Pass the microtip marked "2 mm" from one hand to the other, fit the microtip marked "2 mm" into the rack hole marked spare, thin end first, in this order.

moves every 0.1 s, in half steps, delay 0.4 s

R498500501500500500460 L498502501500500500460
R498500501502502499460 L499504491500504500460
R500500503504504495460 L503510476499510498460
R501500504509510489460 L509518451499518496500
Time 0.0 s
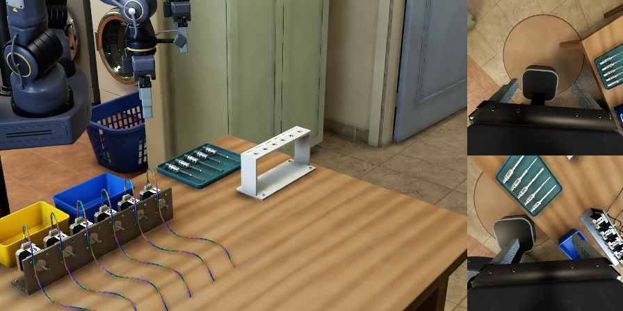C526 R448645616500600500518500402110e383545628 L463637716500600500518500402110e401551754

R502500506516514484460 L515528425499528496460
R502500506519518482460 L520534407499534496460
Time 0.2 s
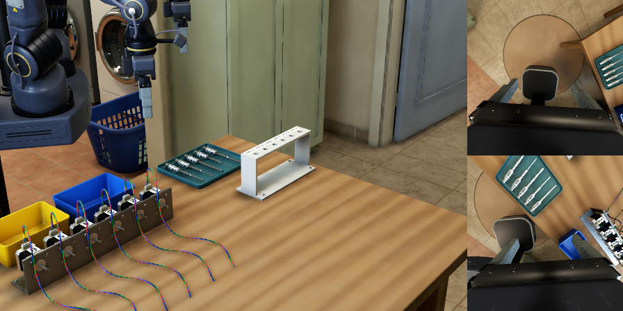C526 R448645616500600501518501402106e383545628 L463638715500600500518500402110e401552754

R503498505519520479465 L521540399498536494460
R503498505519520479500 L519540400497536495460
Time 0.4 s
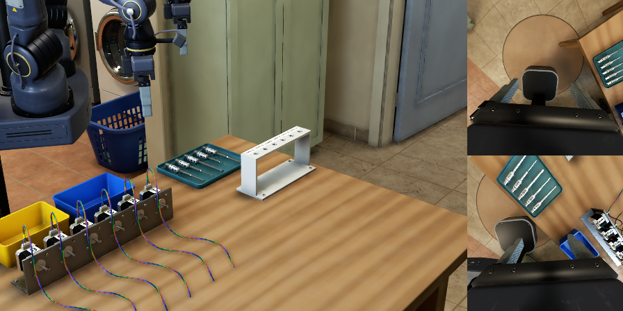C526 R449644617504600503515503401078e382545628 L464639710501600500511500401093e403553751

R503496505518520477500 L520542402497538495500
R503498505521520478500 L520544402498538494500
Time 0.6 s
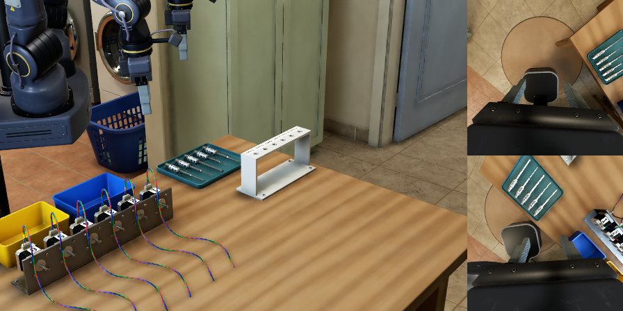C526 R449644617511599510509509401049e380544629 L466643700502600500499500400065e407557745

R503496505521520478500 L522546403498538494500
R505496507521520478500 L520550402497538492500
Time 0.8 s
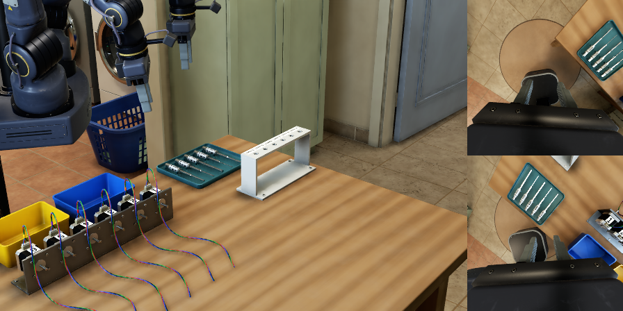C526 R450644618519597516502515401028e378544630 L468647689504600499486499401036e411561739

R505496507519520479500 L521552406497536492500
R503496505519520479500 L518558408497538495500
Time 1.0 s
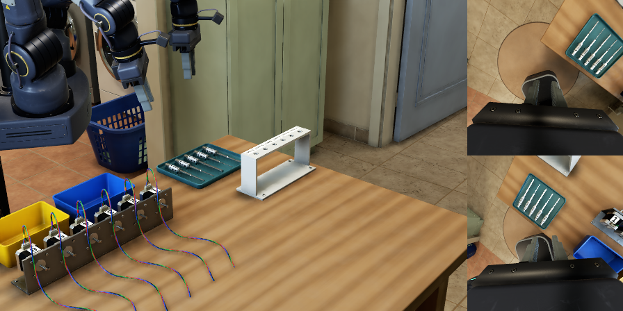C526 R450644618528594521497523403028e376543631 L471651679505600497472499404025e415567732

R504494502521520478500 L519564413497538495500
R504494502518518477500 L515570425498532494500
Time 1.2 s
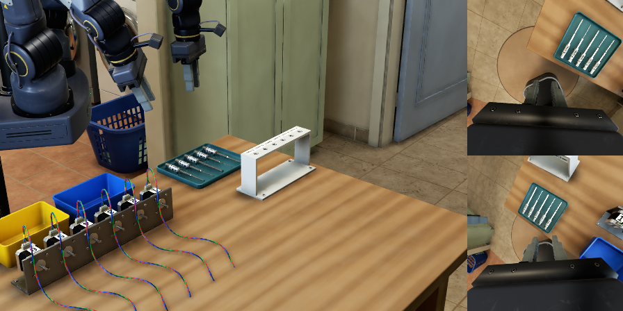C526 R451643618537589525492530405028e375543632 L473656669506600496459499409025e418574725

R504496502516516481500 L512570442498520494500
R501496502512514486500 L508562463498512497500
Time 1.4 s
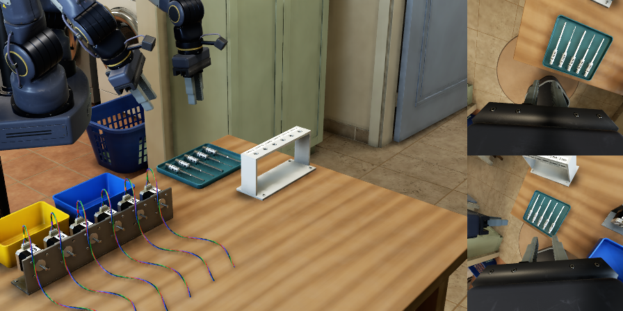C526 R452643619546584528487538408028e374543633 L476662659507600495447499415025e421583718

R501498502509508491500 L504546482
R500500503505504494500 L501528494
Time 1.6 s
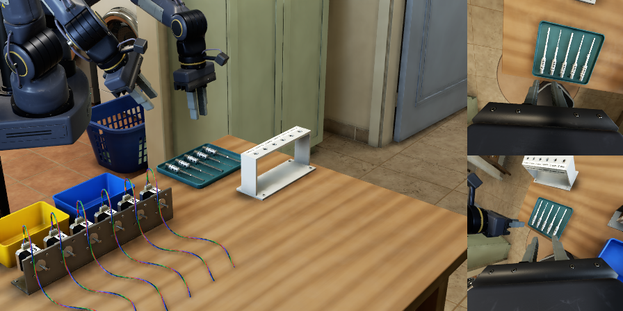C526 R452642619554578531484545412028e374543633 L478669650508599493437500422025e422593711

hold
hold
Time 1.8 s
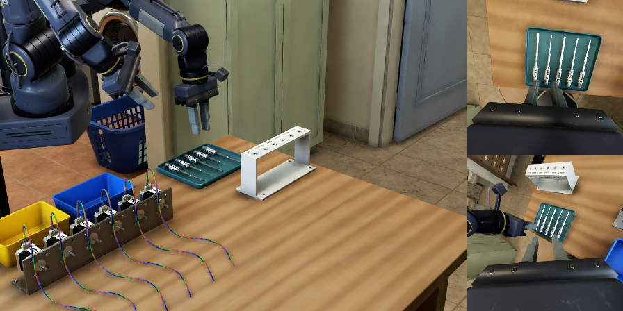C526 R453641619560574531482550415028e374543633 L479676646509599492433500425025e422601707

hold
hold
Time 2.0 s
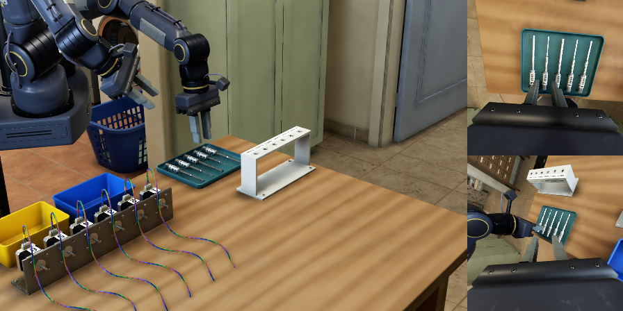C526 R453641619562572532482552417028e374543633 L479679645509599492433500426025e422604706

hold
R497500502 L497500502
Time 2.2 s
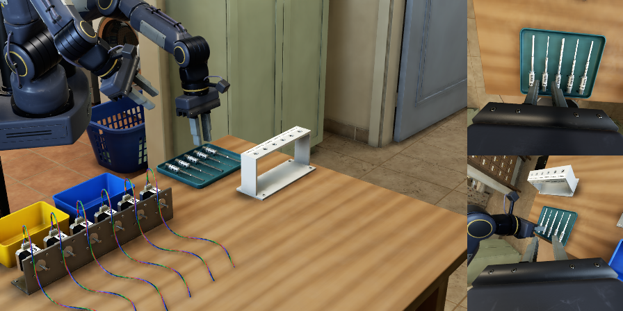C526 R453641619562571532482553417028e374543633 L479680645509599492433500426025e422604706

R496502505 L495502503
hold
R497502502
hold
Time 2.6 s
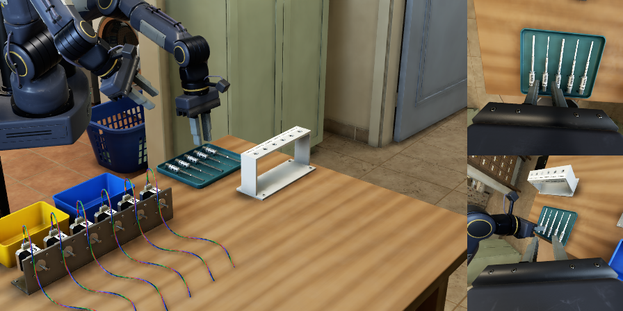C526 R453641619562571532482553417028e374543633 L479680645509599492433500426025e422604706

hold
L498512501
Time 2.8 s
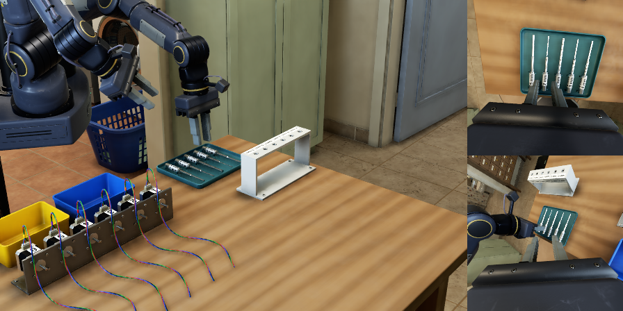C526 R453641619562571532482553417028e374543633 L479680645509599492433500426025e422603706

L500526500500498500500
L500540500
L498544501
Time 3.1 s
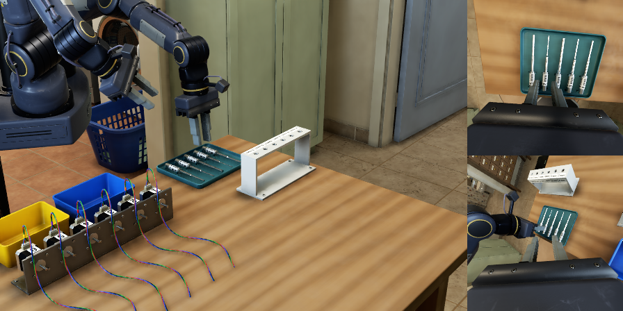C526 R453641619562571532482553417028e374543633 L479680645509599492433500426025e423603707

L498538501
L498524501
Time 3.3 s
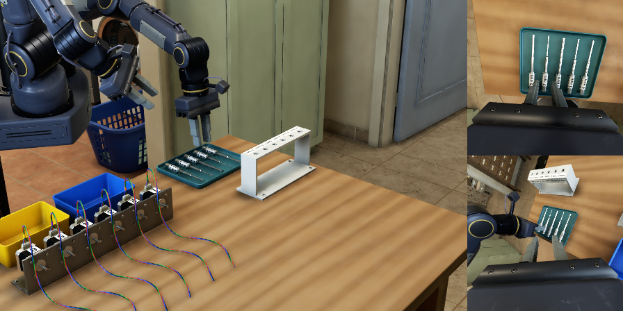C526 R453641619562571532482553417028e374543633 L479682645509599492434500425025e423605706

L498512501
hold
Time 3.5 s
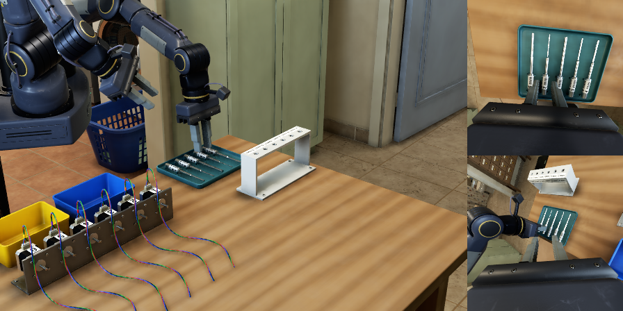C526 R453641619562571532482553417028e374543633 L479687645509599492434500425025e423608705

hold
L497500502500500500476
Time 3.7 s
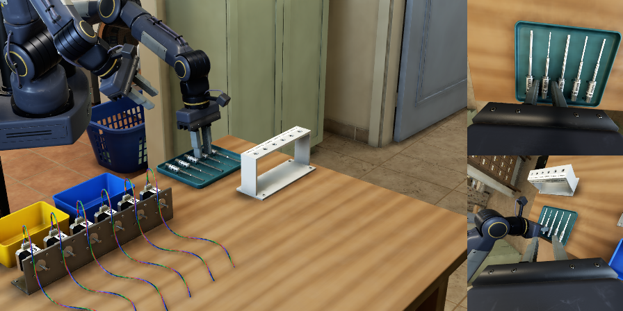C526 R453641619562571532482553417028e374543633 L479690645509599492434500425025e423610705

hold
hold
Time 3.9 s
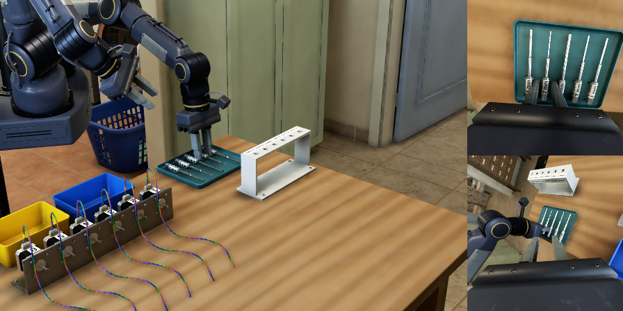C526 R453641619562571532482553417028e374543633 L479690645509599492434500425025e423610705

hold
hold
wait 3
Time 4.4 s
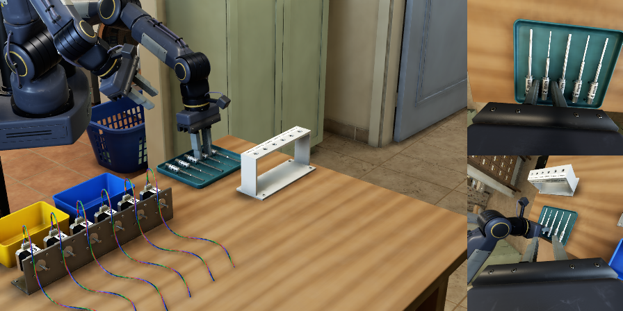C526 R453641619562571532482553417028e374543633 L479690645509599492434500425013e423610705

R500500503 L498484501
R501500504 L497466502500498500500
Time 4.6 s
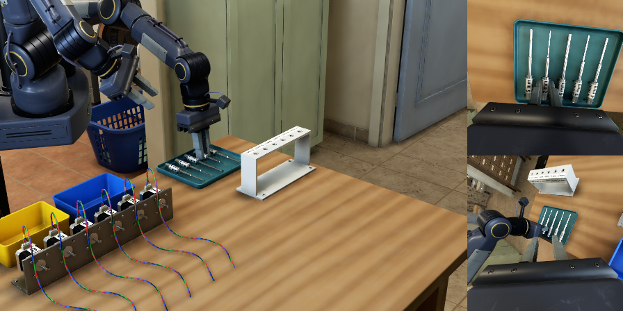C526 R453641619562571532482553417028e374543633 L479690645509599492434500425012e423610705

R502498503 L494460502495488506500
R503498505 L491466501490476514500
R507496507502502499500 L493470500488470518500
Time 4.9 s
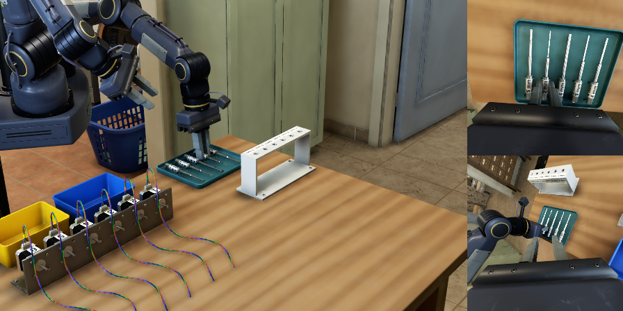C526 R453641619562571532482553417028e374543633 L479689645509599492434500425012e423610705

R510494507 L493470500487468519500
R512494506500502497500 L491468501487468519500
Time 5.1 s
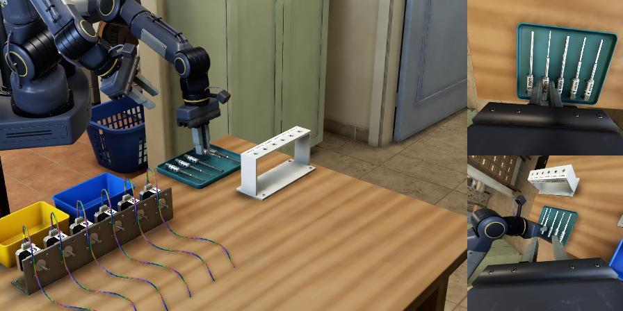C526 R453641619562571532482553417028e374543633 L479684645508599491437498423012e423607706

R513492508 L493468500487468519500
R515492511502502499500 L493468497488468521500
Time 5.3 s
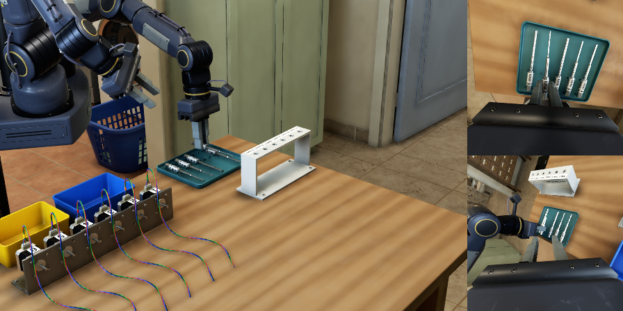C526 R454640620563571532482553417028e374543633 L478681645502599487446491417012e424606707

R519492513502502499500 L493468497488468521500
R522492514502502496500 L493468497487468519500
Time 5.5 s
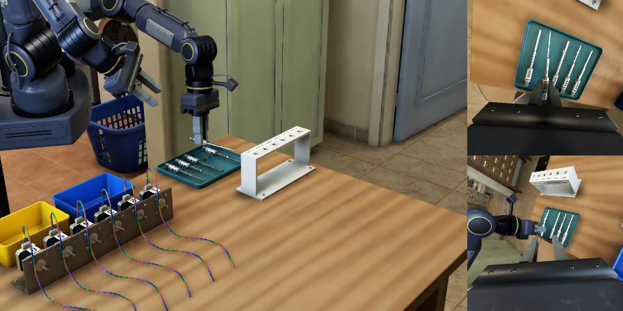C526 R456640620563571532482553417028e374543633 L477678645497598483457483411012e425605710

R524492513 L497466495487468519500
R525492514500502497500 L498466494487468519500
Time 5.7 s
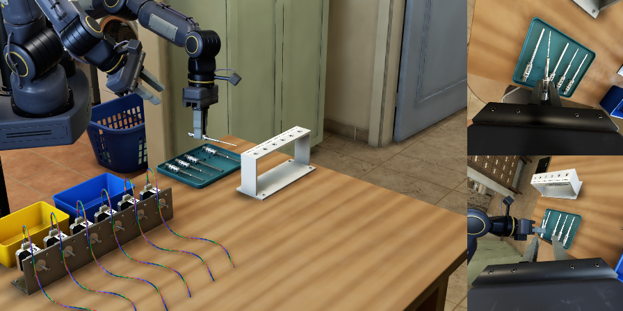C526 R457639621564570532481554418028e373543633 L477674644492597478469476408012e426605711

R525492514503502498500 L500466493487468519500
R523494515503502498500 L500468493487468519500
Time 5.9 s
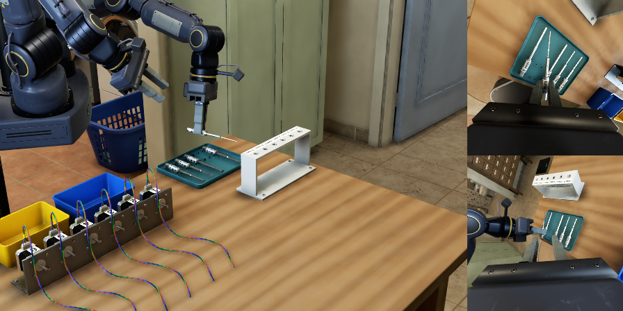C526 R460638623565569532481555418028e374543632 L477671644488595472482470406012e427604713

R522496514 L500468490485470520500
R521498512500502497500 L501468492485470520500
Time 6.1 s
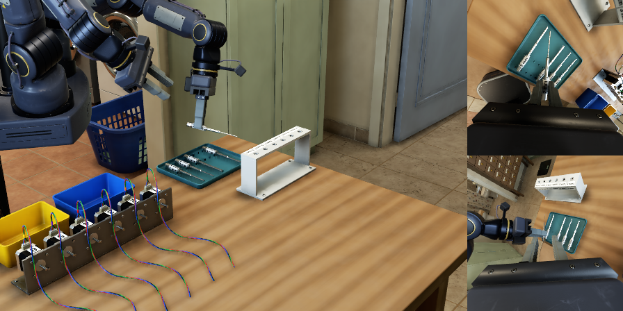C526 R463637624565569531481555419028e374543632 L477667643485593466495465406012e428603715

R519498513 L503466490487468519500
R518498512502502496500 L503466490488468521500
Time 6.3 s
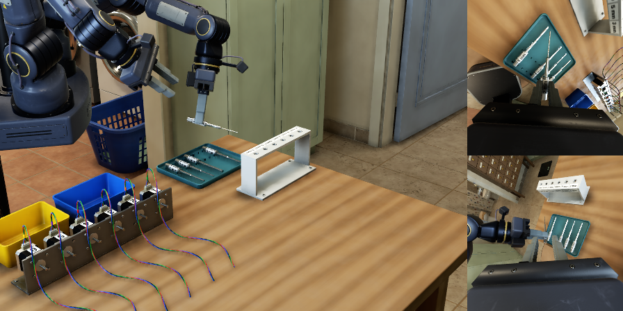C526 R466636625566568532481556420028e375543631 L477664642483590460509461408012e429602717

R517498510 L505468489487468519500
R514500510502502499500 L506470488487468519500
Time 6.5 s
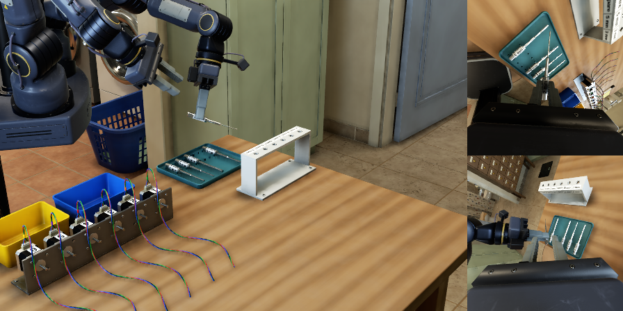C526 R468636626566568532481556420028e376543631 L477661641481586453522457412012e430601719

R511500509 L505468489487468519500
R509500509 L506466488487468519500
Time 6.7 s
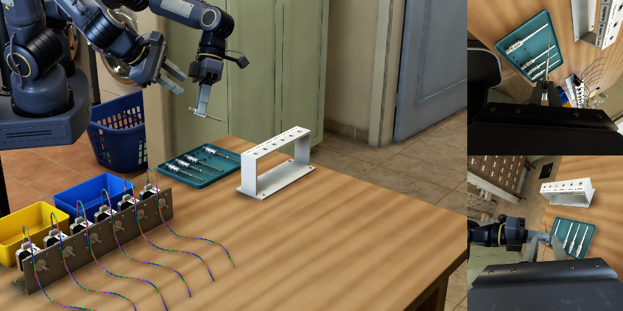C526 R470635628567567532481557420028e377544630 L478657639481583447536456418012e430600721

R507500507500500497500 L506466488487468519500
R506500505 L507470490488472518500
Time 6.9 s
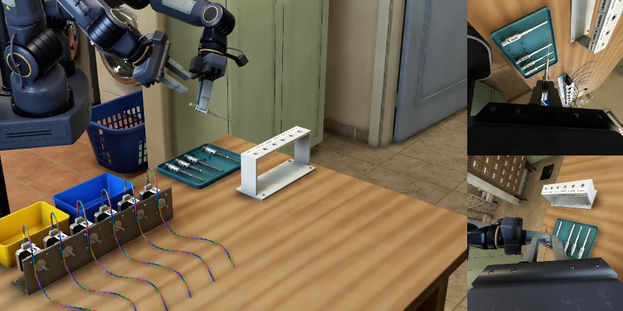C526 R472635628568566532481558421028e378544630 L479654638481579441548455425012e431598723

R503502505 L507474493489474515500
R503502505 L504482495491480511500
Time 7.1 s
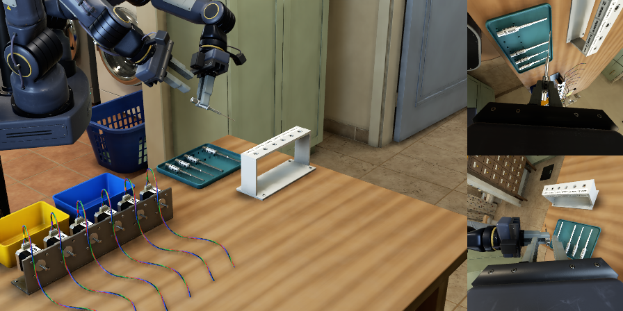C526 R474635629568566532480558421028e379544629 L480650636483575436560456433012e431597726

L502486496494486509500
L499494498498494504500
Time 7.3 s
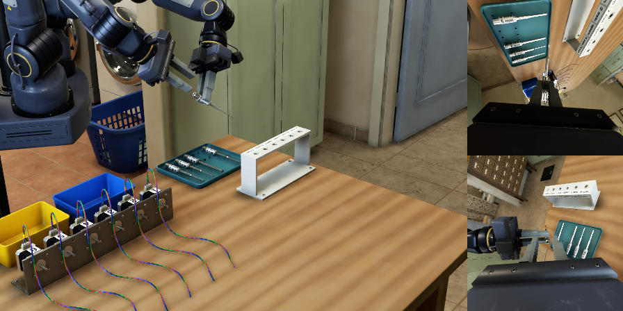C526 R474635629569566532481558421028e380544629 L481647635485571431569457442012e431595727

R498502501500502500500
hold
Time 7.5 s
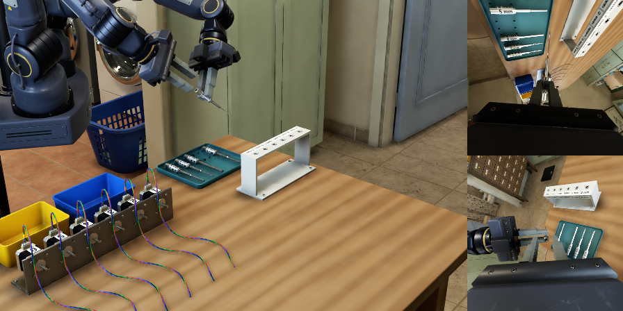C526 R475635630569566532481558421028e380544629 L482645634488568427576459449012e431593729

R497500502
hold
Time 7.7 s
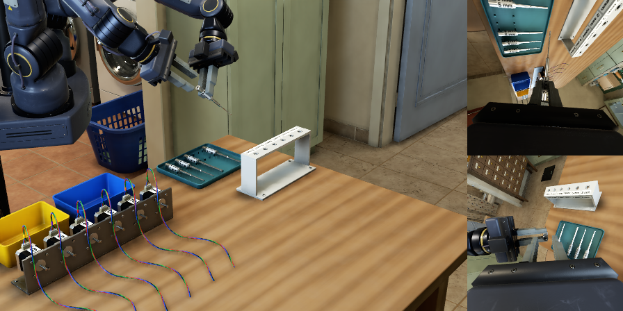C526 R475635630569565532481558421028e380544629 L482644634488567427578460452012e431593729

R497502502
R503510505
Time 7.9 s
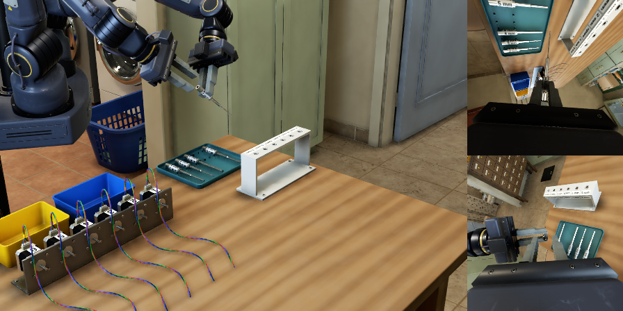C526 R475635630569566531480558421028e380544629 L482644634489567427578460452012e431593729

R510516510
R515522514
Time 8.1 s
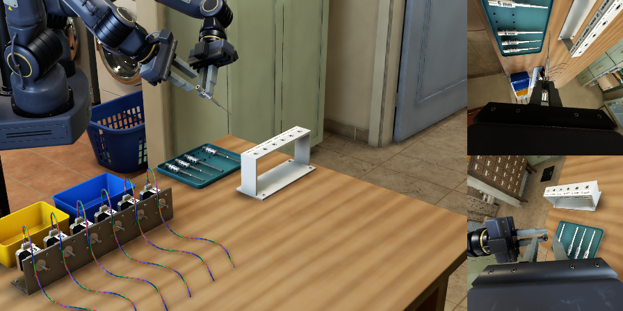C526 R475634630569566531480558421028e380544629 L482644634489567427578460451012e431593729

R516524516502498499500
R514520512
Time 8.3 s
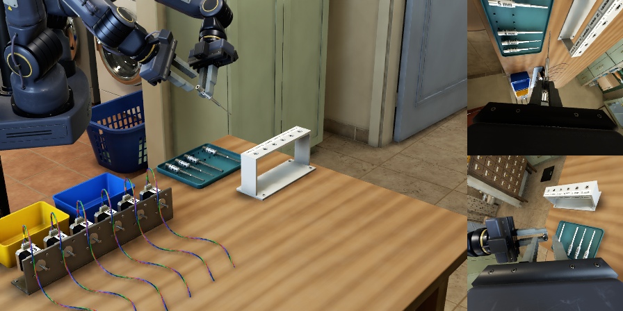C526 R475635630569566531480558421028e380544629 L482644634489567427578460451012e431593729

R509514509
hold
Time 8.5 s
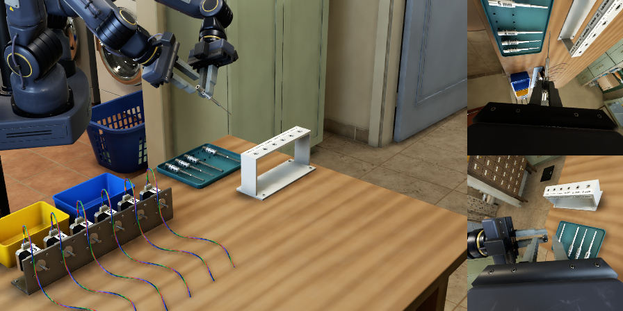C526 R477637631569566531480558421028e383545628 L482644634489567427578460451012e431593729

hold
hold
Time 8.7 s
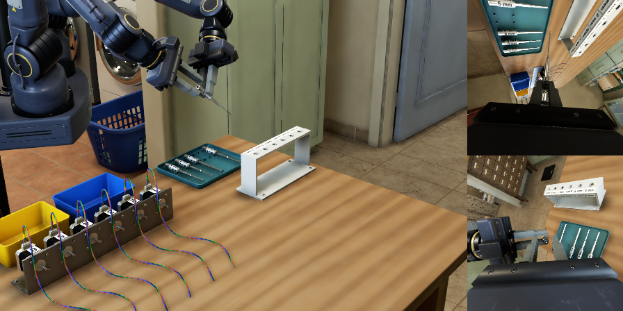C526 R479639633568565532481559422028e386546627 L482644634489567427578460451012e431593729

R497502502499502498472
hold
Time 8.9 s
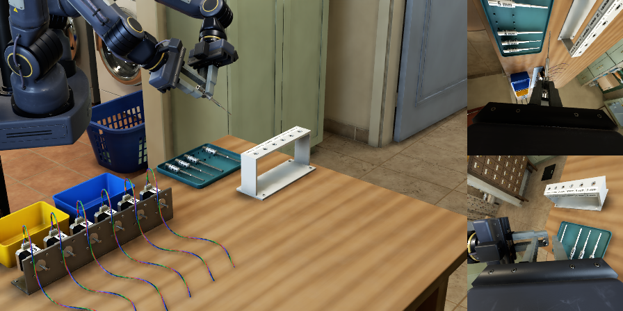C526 R480640633569565532481559421028e387546627 L482644634489567427578460451012e431593729

R497502502500500500500
hold
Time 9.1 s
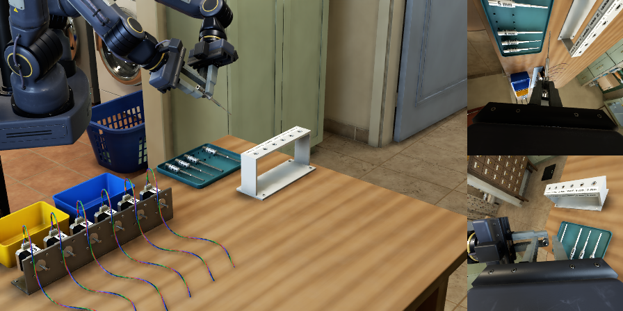C526 R480640633569565532481559421028e387546627 L482644634489567427578460451012e431593729

hold
hold
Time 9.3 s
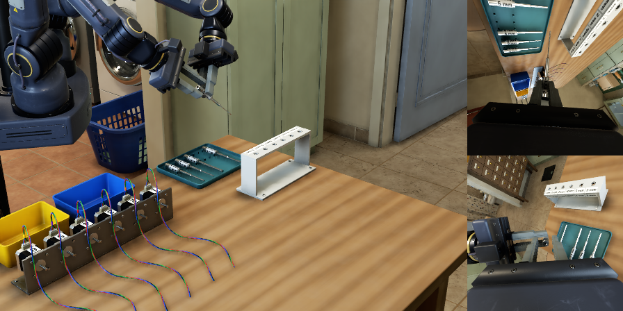C526 R480640633569565532481559421028e387546627 L482644634489567427578460451012e431593729

hold
hold
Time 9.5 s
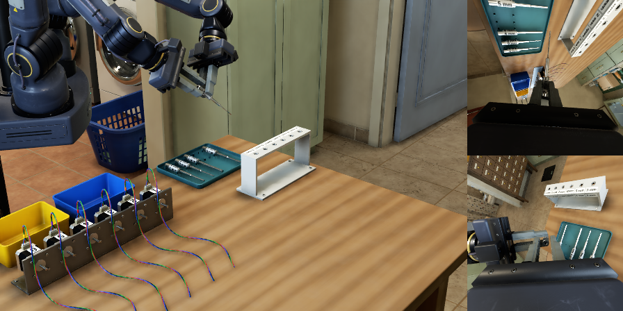C526 R480640633569565532481559422013e387546627 L482644634489567427578460451012e431593729

L498502501500500500522
hold
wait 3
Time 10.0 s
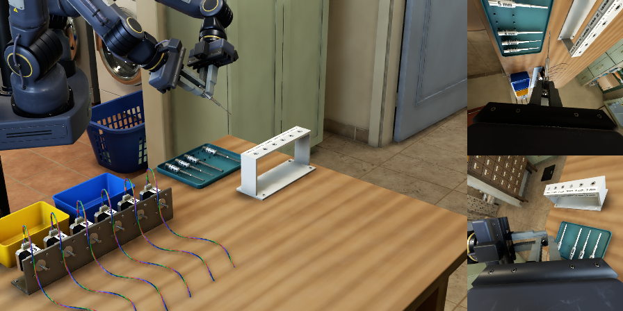C526 R480640633569565532481559421012e387546627 L482644634488567426578460451012e431593729

hold
L497496507
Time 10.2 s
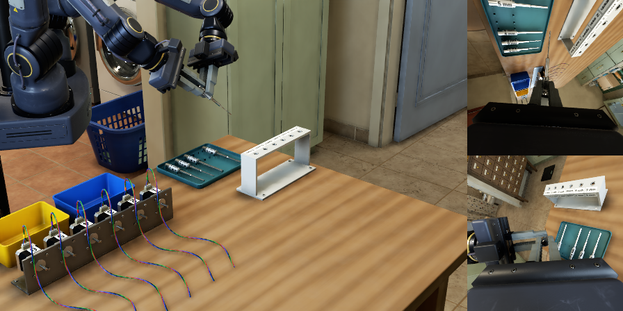C526 R480640633569565532481559422012e387546627 L482644634488567426578460451019e431593729

L497486517
R504498499497500502500 L500472537
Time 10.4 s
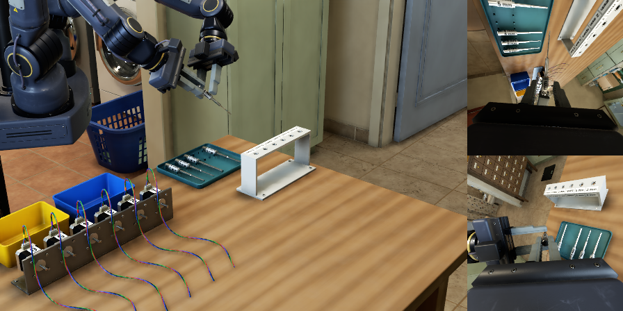C526 R480640633569565532481559421012e387546627 L482644634488567427578460451034e431593729

R514494492495500506500 L500460559
R528490485490500514500 L496456574
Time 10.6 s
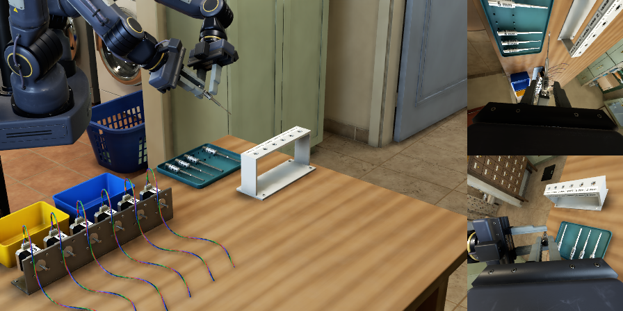C526 R480640633569565532481559422012e387546627 L482644634488567427578460451034e431593729

R542484477488500521500 L490462579
R557480469484500526500 L486468579e488456573
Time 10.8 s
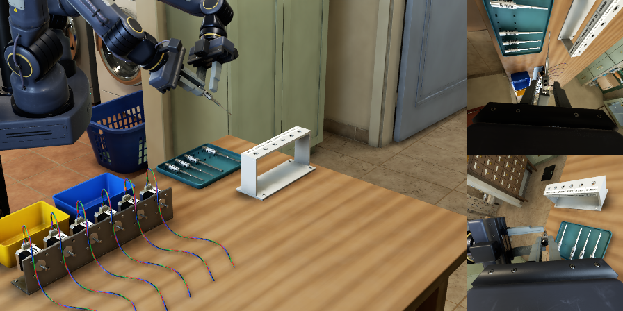C526 R480640633568566532480558421012e387546627 L482641637489567427578460451034e431590732

R564480462479500530500 L483476576
R568482461477502534500 L483484566
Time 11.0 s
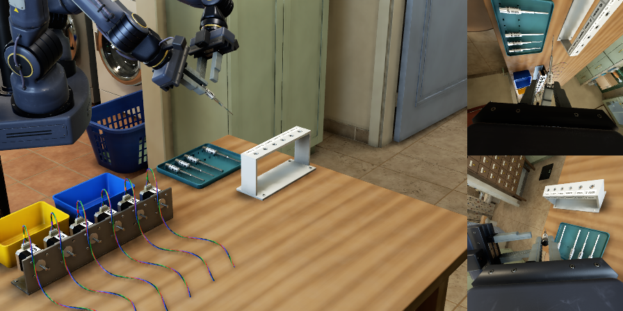C526 R483639631565570530478555419012e388546627 L482636645489567426578460452034e430585739

R571486461477502534500 L485492548
R575488461477502534500 L489496530
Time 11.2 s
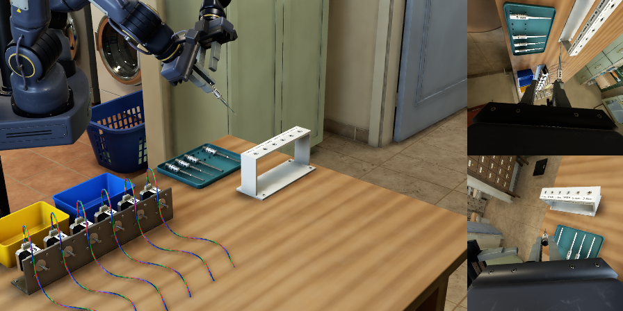C526 R489636628558577526474548417012e393547626 L481633653489567426578460452034e429580747

R576492462477502534500 L492500513
R573496465478500531500 L495500503
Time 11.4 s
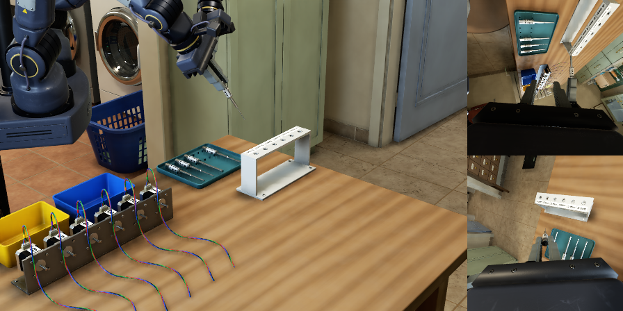C526 R496634624548585520468538413012e400548627 L480631660489567426578460452034e428577753

R568500468480500527500
R556504475483500524500
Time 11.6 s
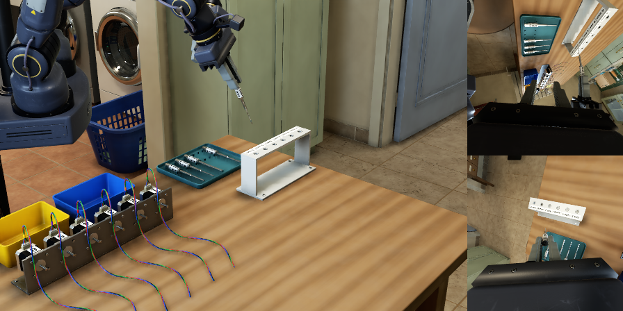C526 R505633620537592512464526411012e411552630 L479630663489567426578460452034e427575756

R540506484487500517500
R523508494491500509500
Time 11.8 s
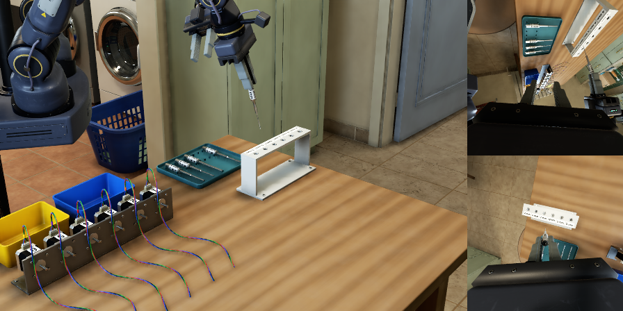C526 R513633616525597505461514409012e424559632 L478630664489567426578460452034e426575757

R506504498
hold
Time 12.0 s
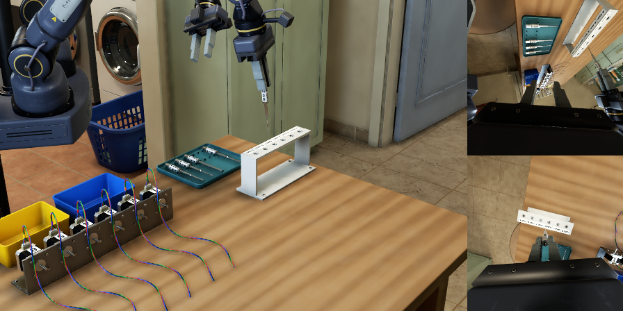C526 R519633613516599499460505408012e434567634 L478630664489567427578460452034e426575756

R497500502500500500500
hold
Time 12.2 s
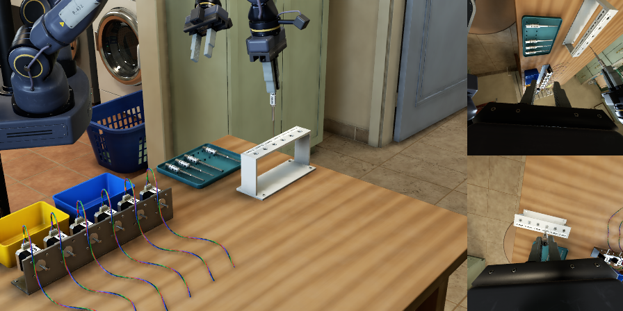C526 R522634612512599495460500408012e439572636 L478630664489567427578460452034e426575756

R498500501
hold
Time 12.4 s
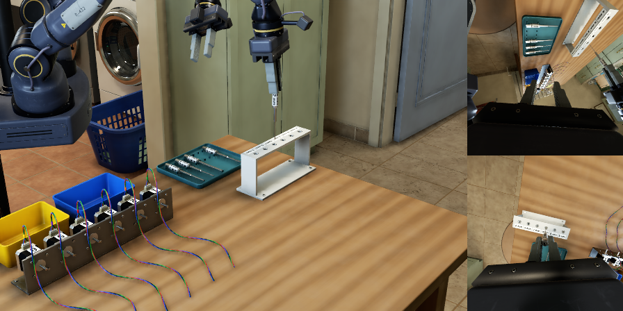C526 R522634612512599495460500408012e440573636 L478630664488567427578460451034e426575756

hold
hold
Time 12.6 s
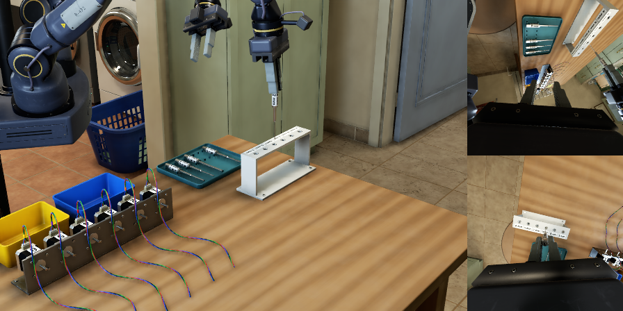C526 R522634612511599495460500408012e440573636 L478630664488567427578460451034e426575756

hold
hold
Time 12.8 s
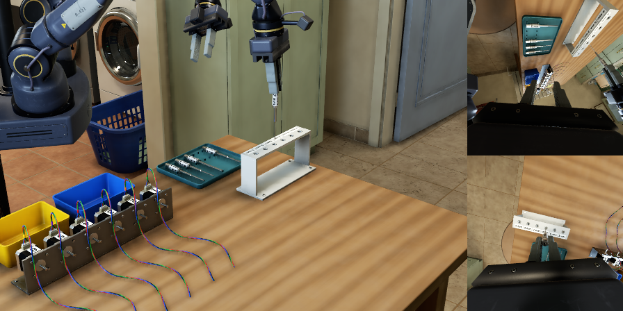C526 R523634612511599495460500408012e440573636 L478630664488567427578460451034e426575756

R494498502
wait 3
R497506502
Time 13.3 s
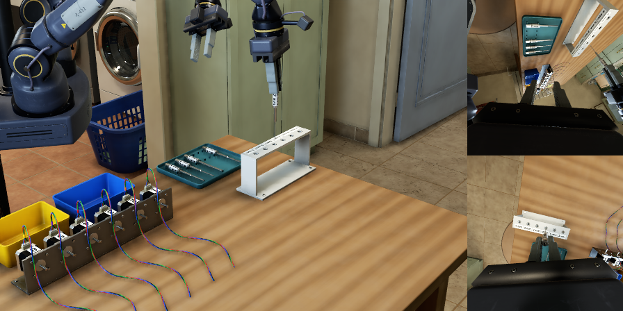C526 R522634612511599495460500408012e440573636 L478630664488567427578460451034e426575756

R496514501
R497526500
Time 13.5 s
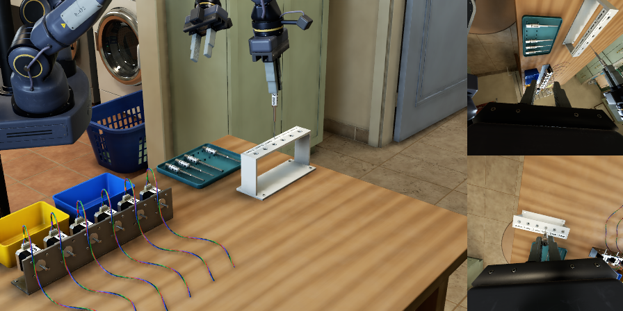C526 R522634612511599495460500408012e440573636 L478630664488567427578460451034e426575756

R497534500
R497540502
R496540501
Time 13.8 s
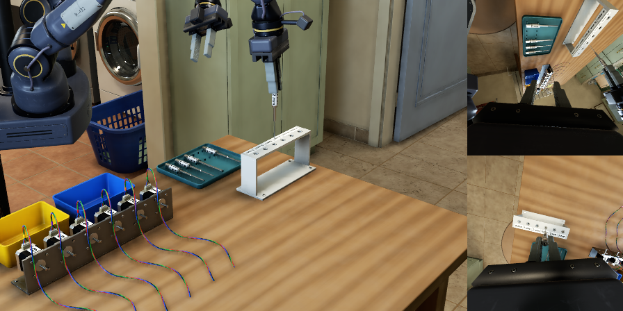C526 R522635612511599495460500408012e440573636 L478630664488567427578460451034e426575756

R496540501
R497540502
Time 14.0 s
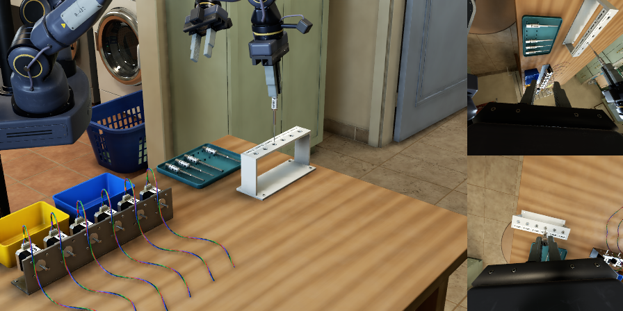C526 R522638611511599495460500408012e440573635 L478630664488567427578460451034e426575756

R497540502
R498540501
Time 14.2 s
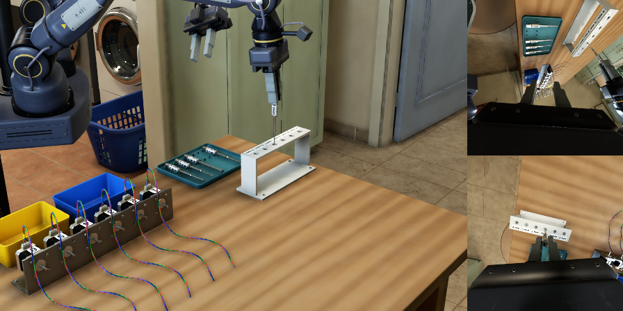C526 R522642612511599495460500408012e440574635 L478630664488567427578460451034e426575756

R497540502
R497536502
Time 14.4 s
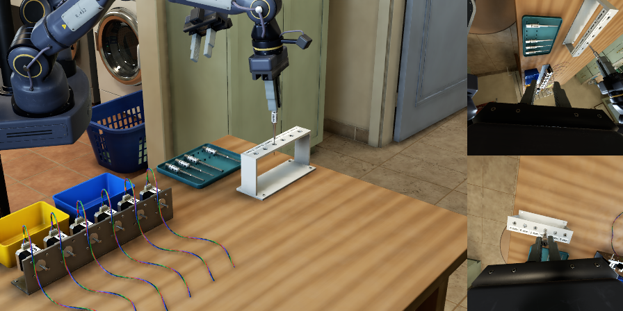C526 R522646611511599495460500408012e441575635 L478630664488567427578460451034e426575756

R497522502
R498512501
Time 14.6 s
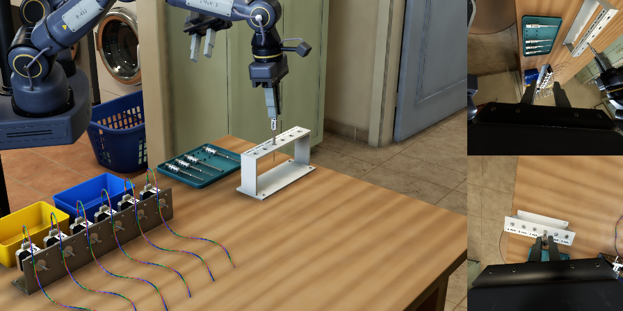C526 R522651611511599495460500408012e442576635 L478630664488567427578460451034e426575756

R497506502
hold
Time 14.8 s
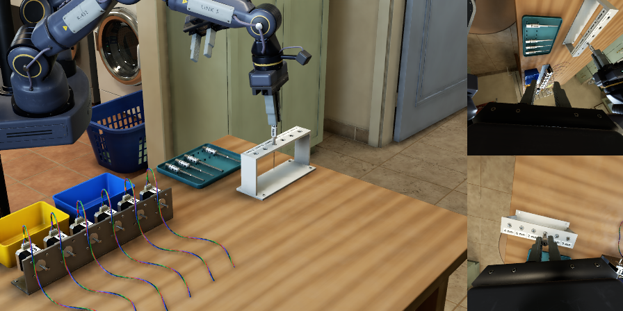C526 R522655611511599495460500408012e442577635 L478630664488567427578460451034e426575756

hold
R497502502501500502500
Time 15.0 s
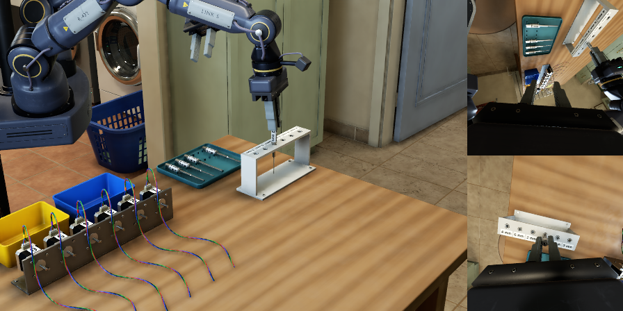C526 R522657611511599495460500408012e443577635 L478630664488567427578460451034e426575756

hold
hold
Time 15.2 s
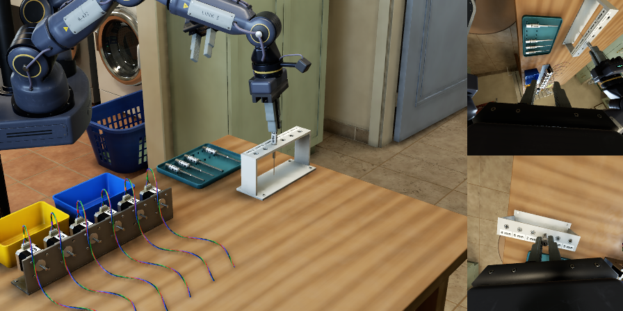C526 R522657611511599495460500408012e443577635 L478630664488567427578460451034e426575756

R497502502500500500526
hold
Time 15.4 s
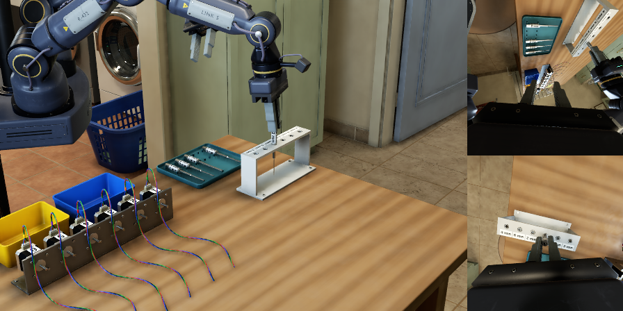C526 R522657611511599495460500408012e443578634 L478630664488567427578460451034e426575756

hold
hold
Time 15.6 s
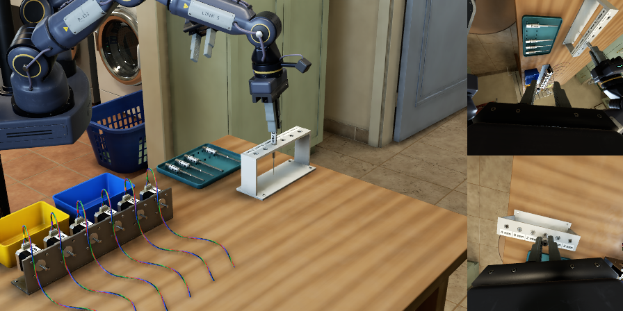C526 R522657611511599495460500408012e443578634 L478630664488567427578460451034e426575756

hold
hold
R497496500
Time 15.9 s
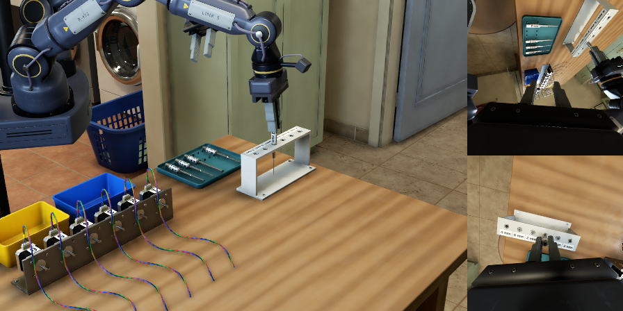C526 R522657611511599495460500408013e443578634 L478630664488567427578460451034e426575756

R497482500
R498464501
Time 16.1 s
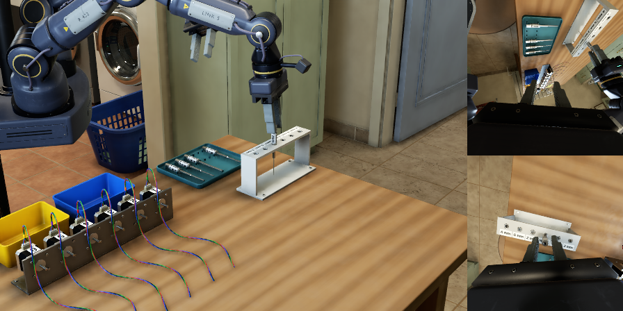C526 R522658612511599495460500408038e443578634 L478630664488567427578460451034e426575756

R497436502
R497412502
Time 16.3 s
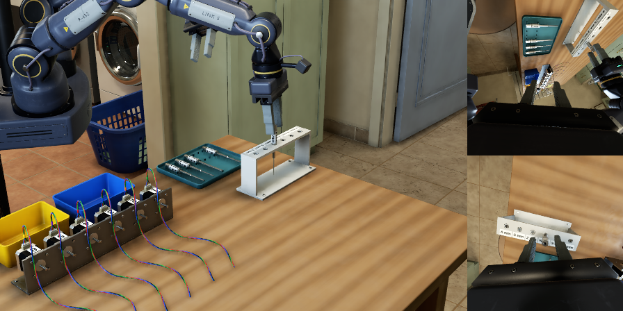C526 R522658612511599495460500408038e443578634 L478630664488567427578460451034e426575756

R497406502
R497414502
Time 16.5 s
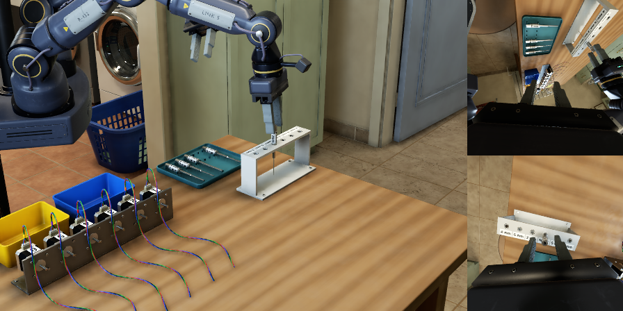C526 R522655611511599495460500408038e442577635 L478630664488567427578460451034e426575756

R496440501
R497462502
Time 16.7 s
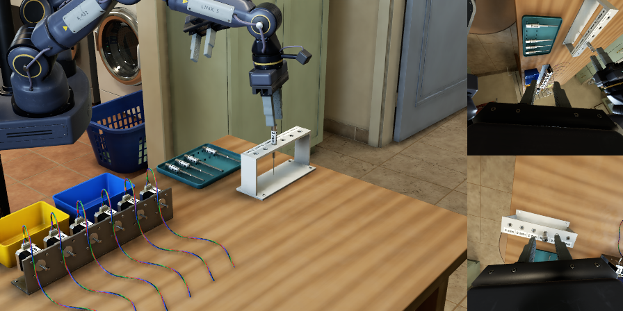C526 R522648611511599495460500408038e441575635 L478630664488567427578460451034e426575756

R497482502
hold
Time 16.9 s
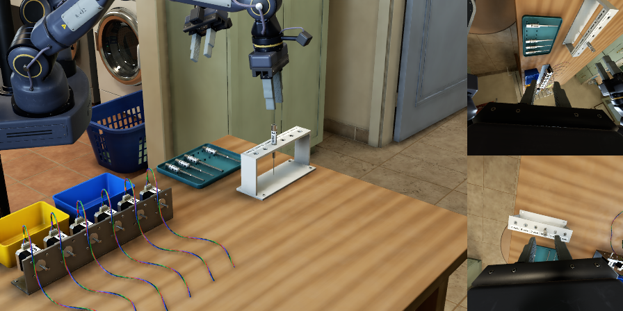C526 R522638611511599495460500408038e440573635 L478630664488567427578460451034e426575756

hold
hold
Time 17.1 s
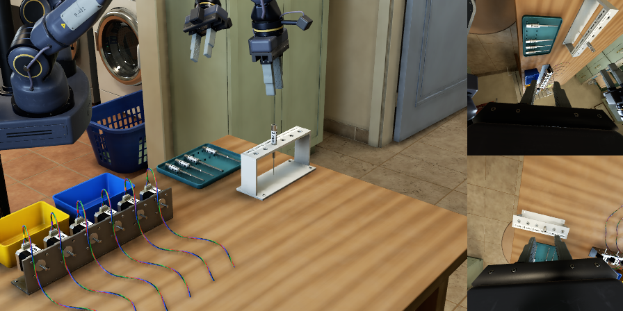C526 R522632611511599495460500408038e440573635 L478630664488567427578460451034e426575756

hold
hold
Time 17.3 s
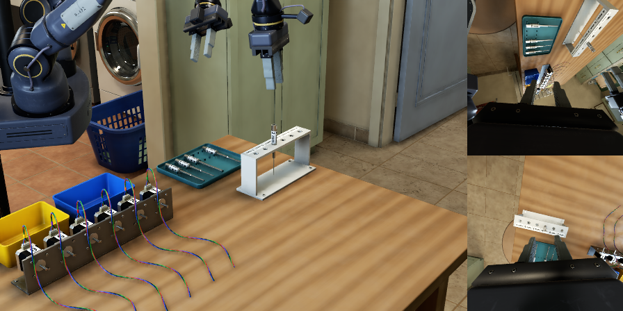C526 R522630611511599495460500408038e440573635 L478630664488567427578460451034e426575756

hold
hold
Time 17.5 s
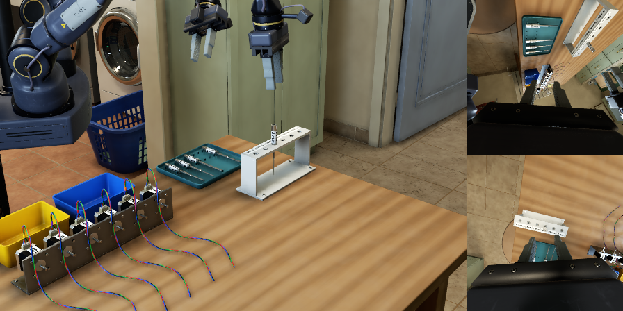C526 R522631611511599495460500408038e440573635 L478630664488567427578460451034e426575756

hold
hold
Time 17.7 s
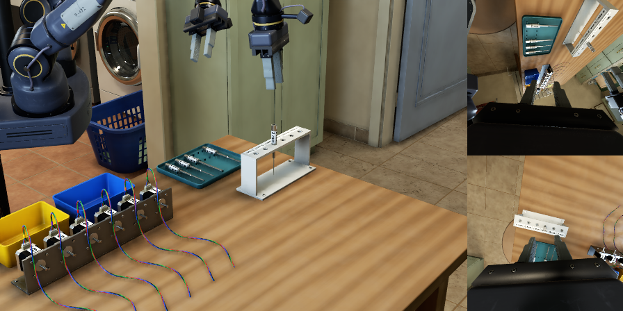C526 R522631611511599495460500408038e440573635 L478630664488567427578460451034e426575756

hold
hold
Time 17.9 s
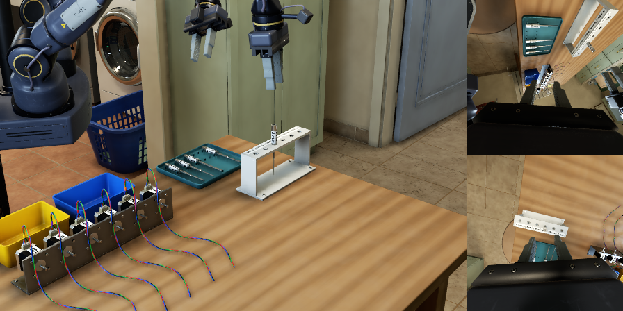C526 R522631611511599495460500408038e440573635 L478630664488567427578460451034e426575756

hold
hold
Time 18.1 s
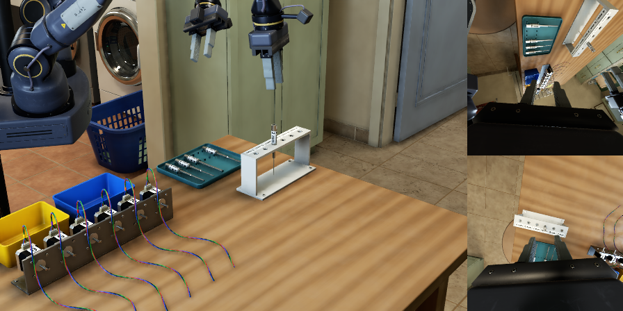C526 R522631611511599495460500408038e440573635 L478630664488567427578460451034e426575756

done
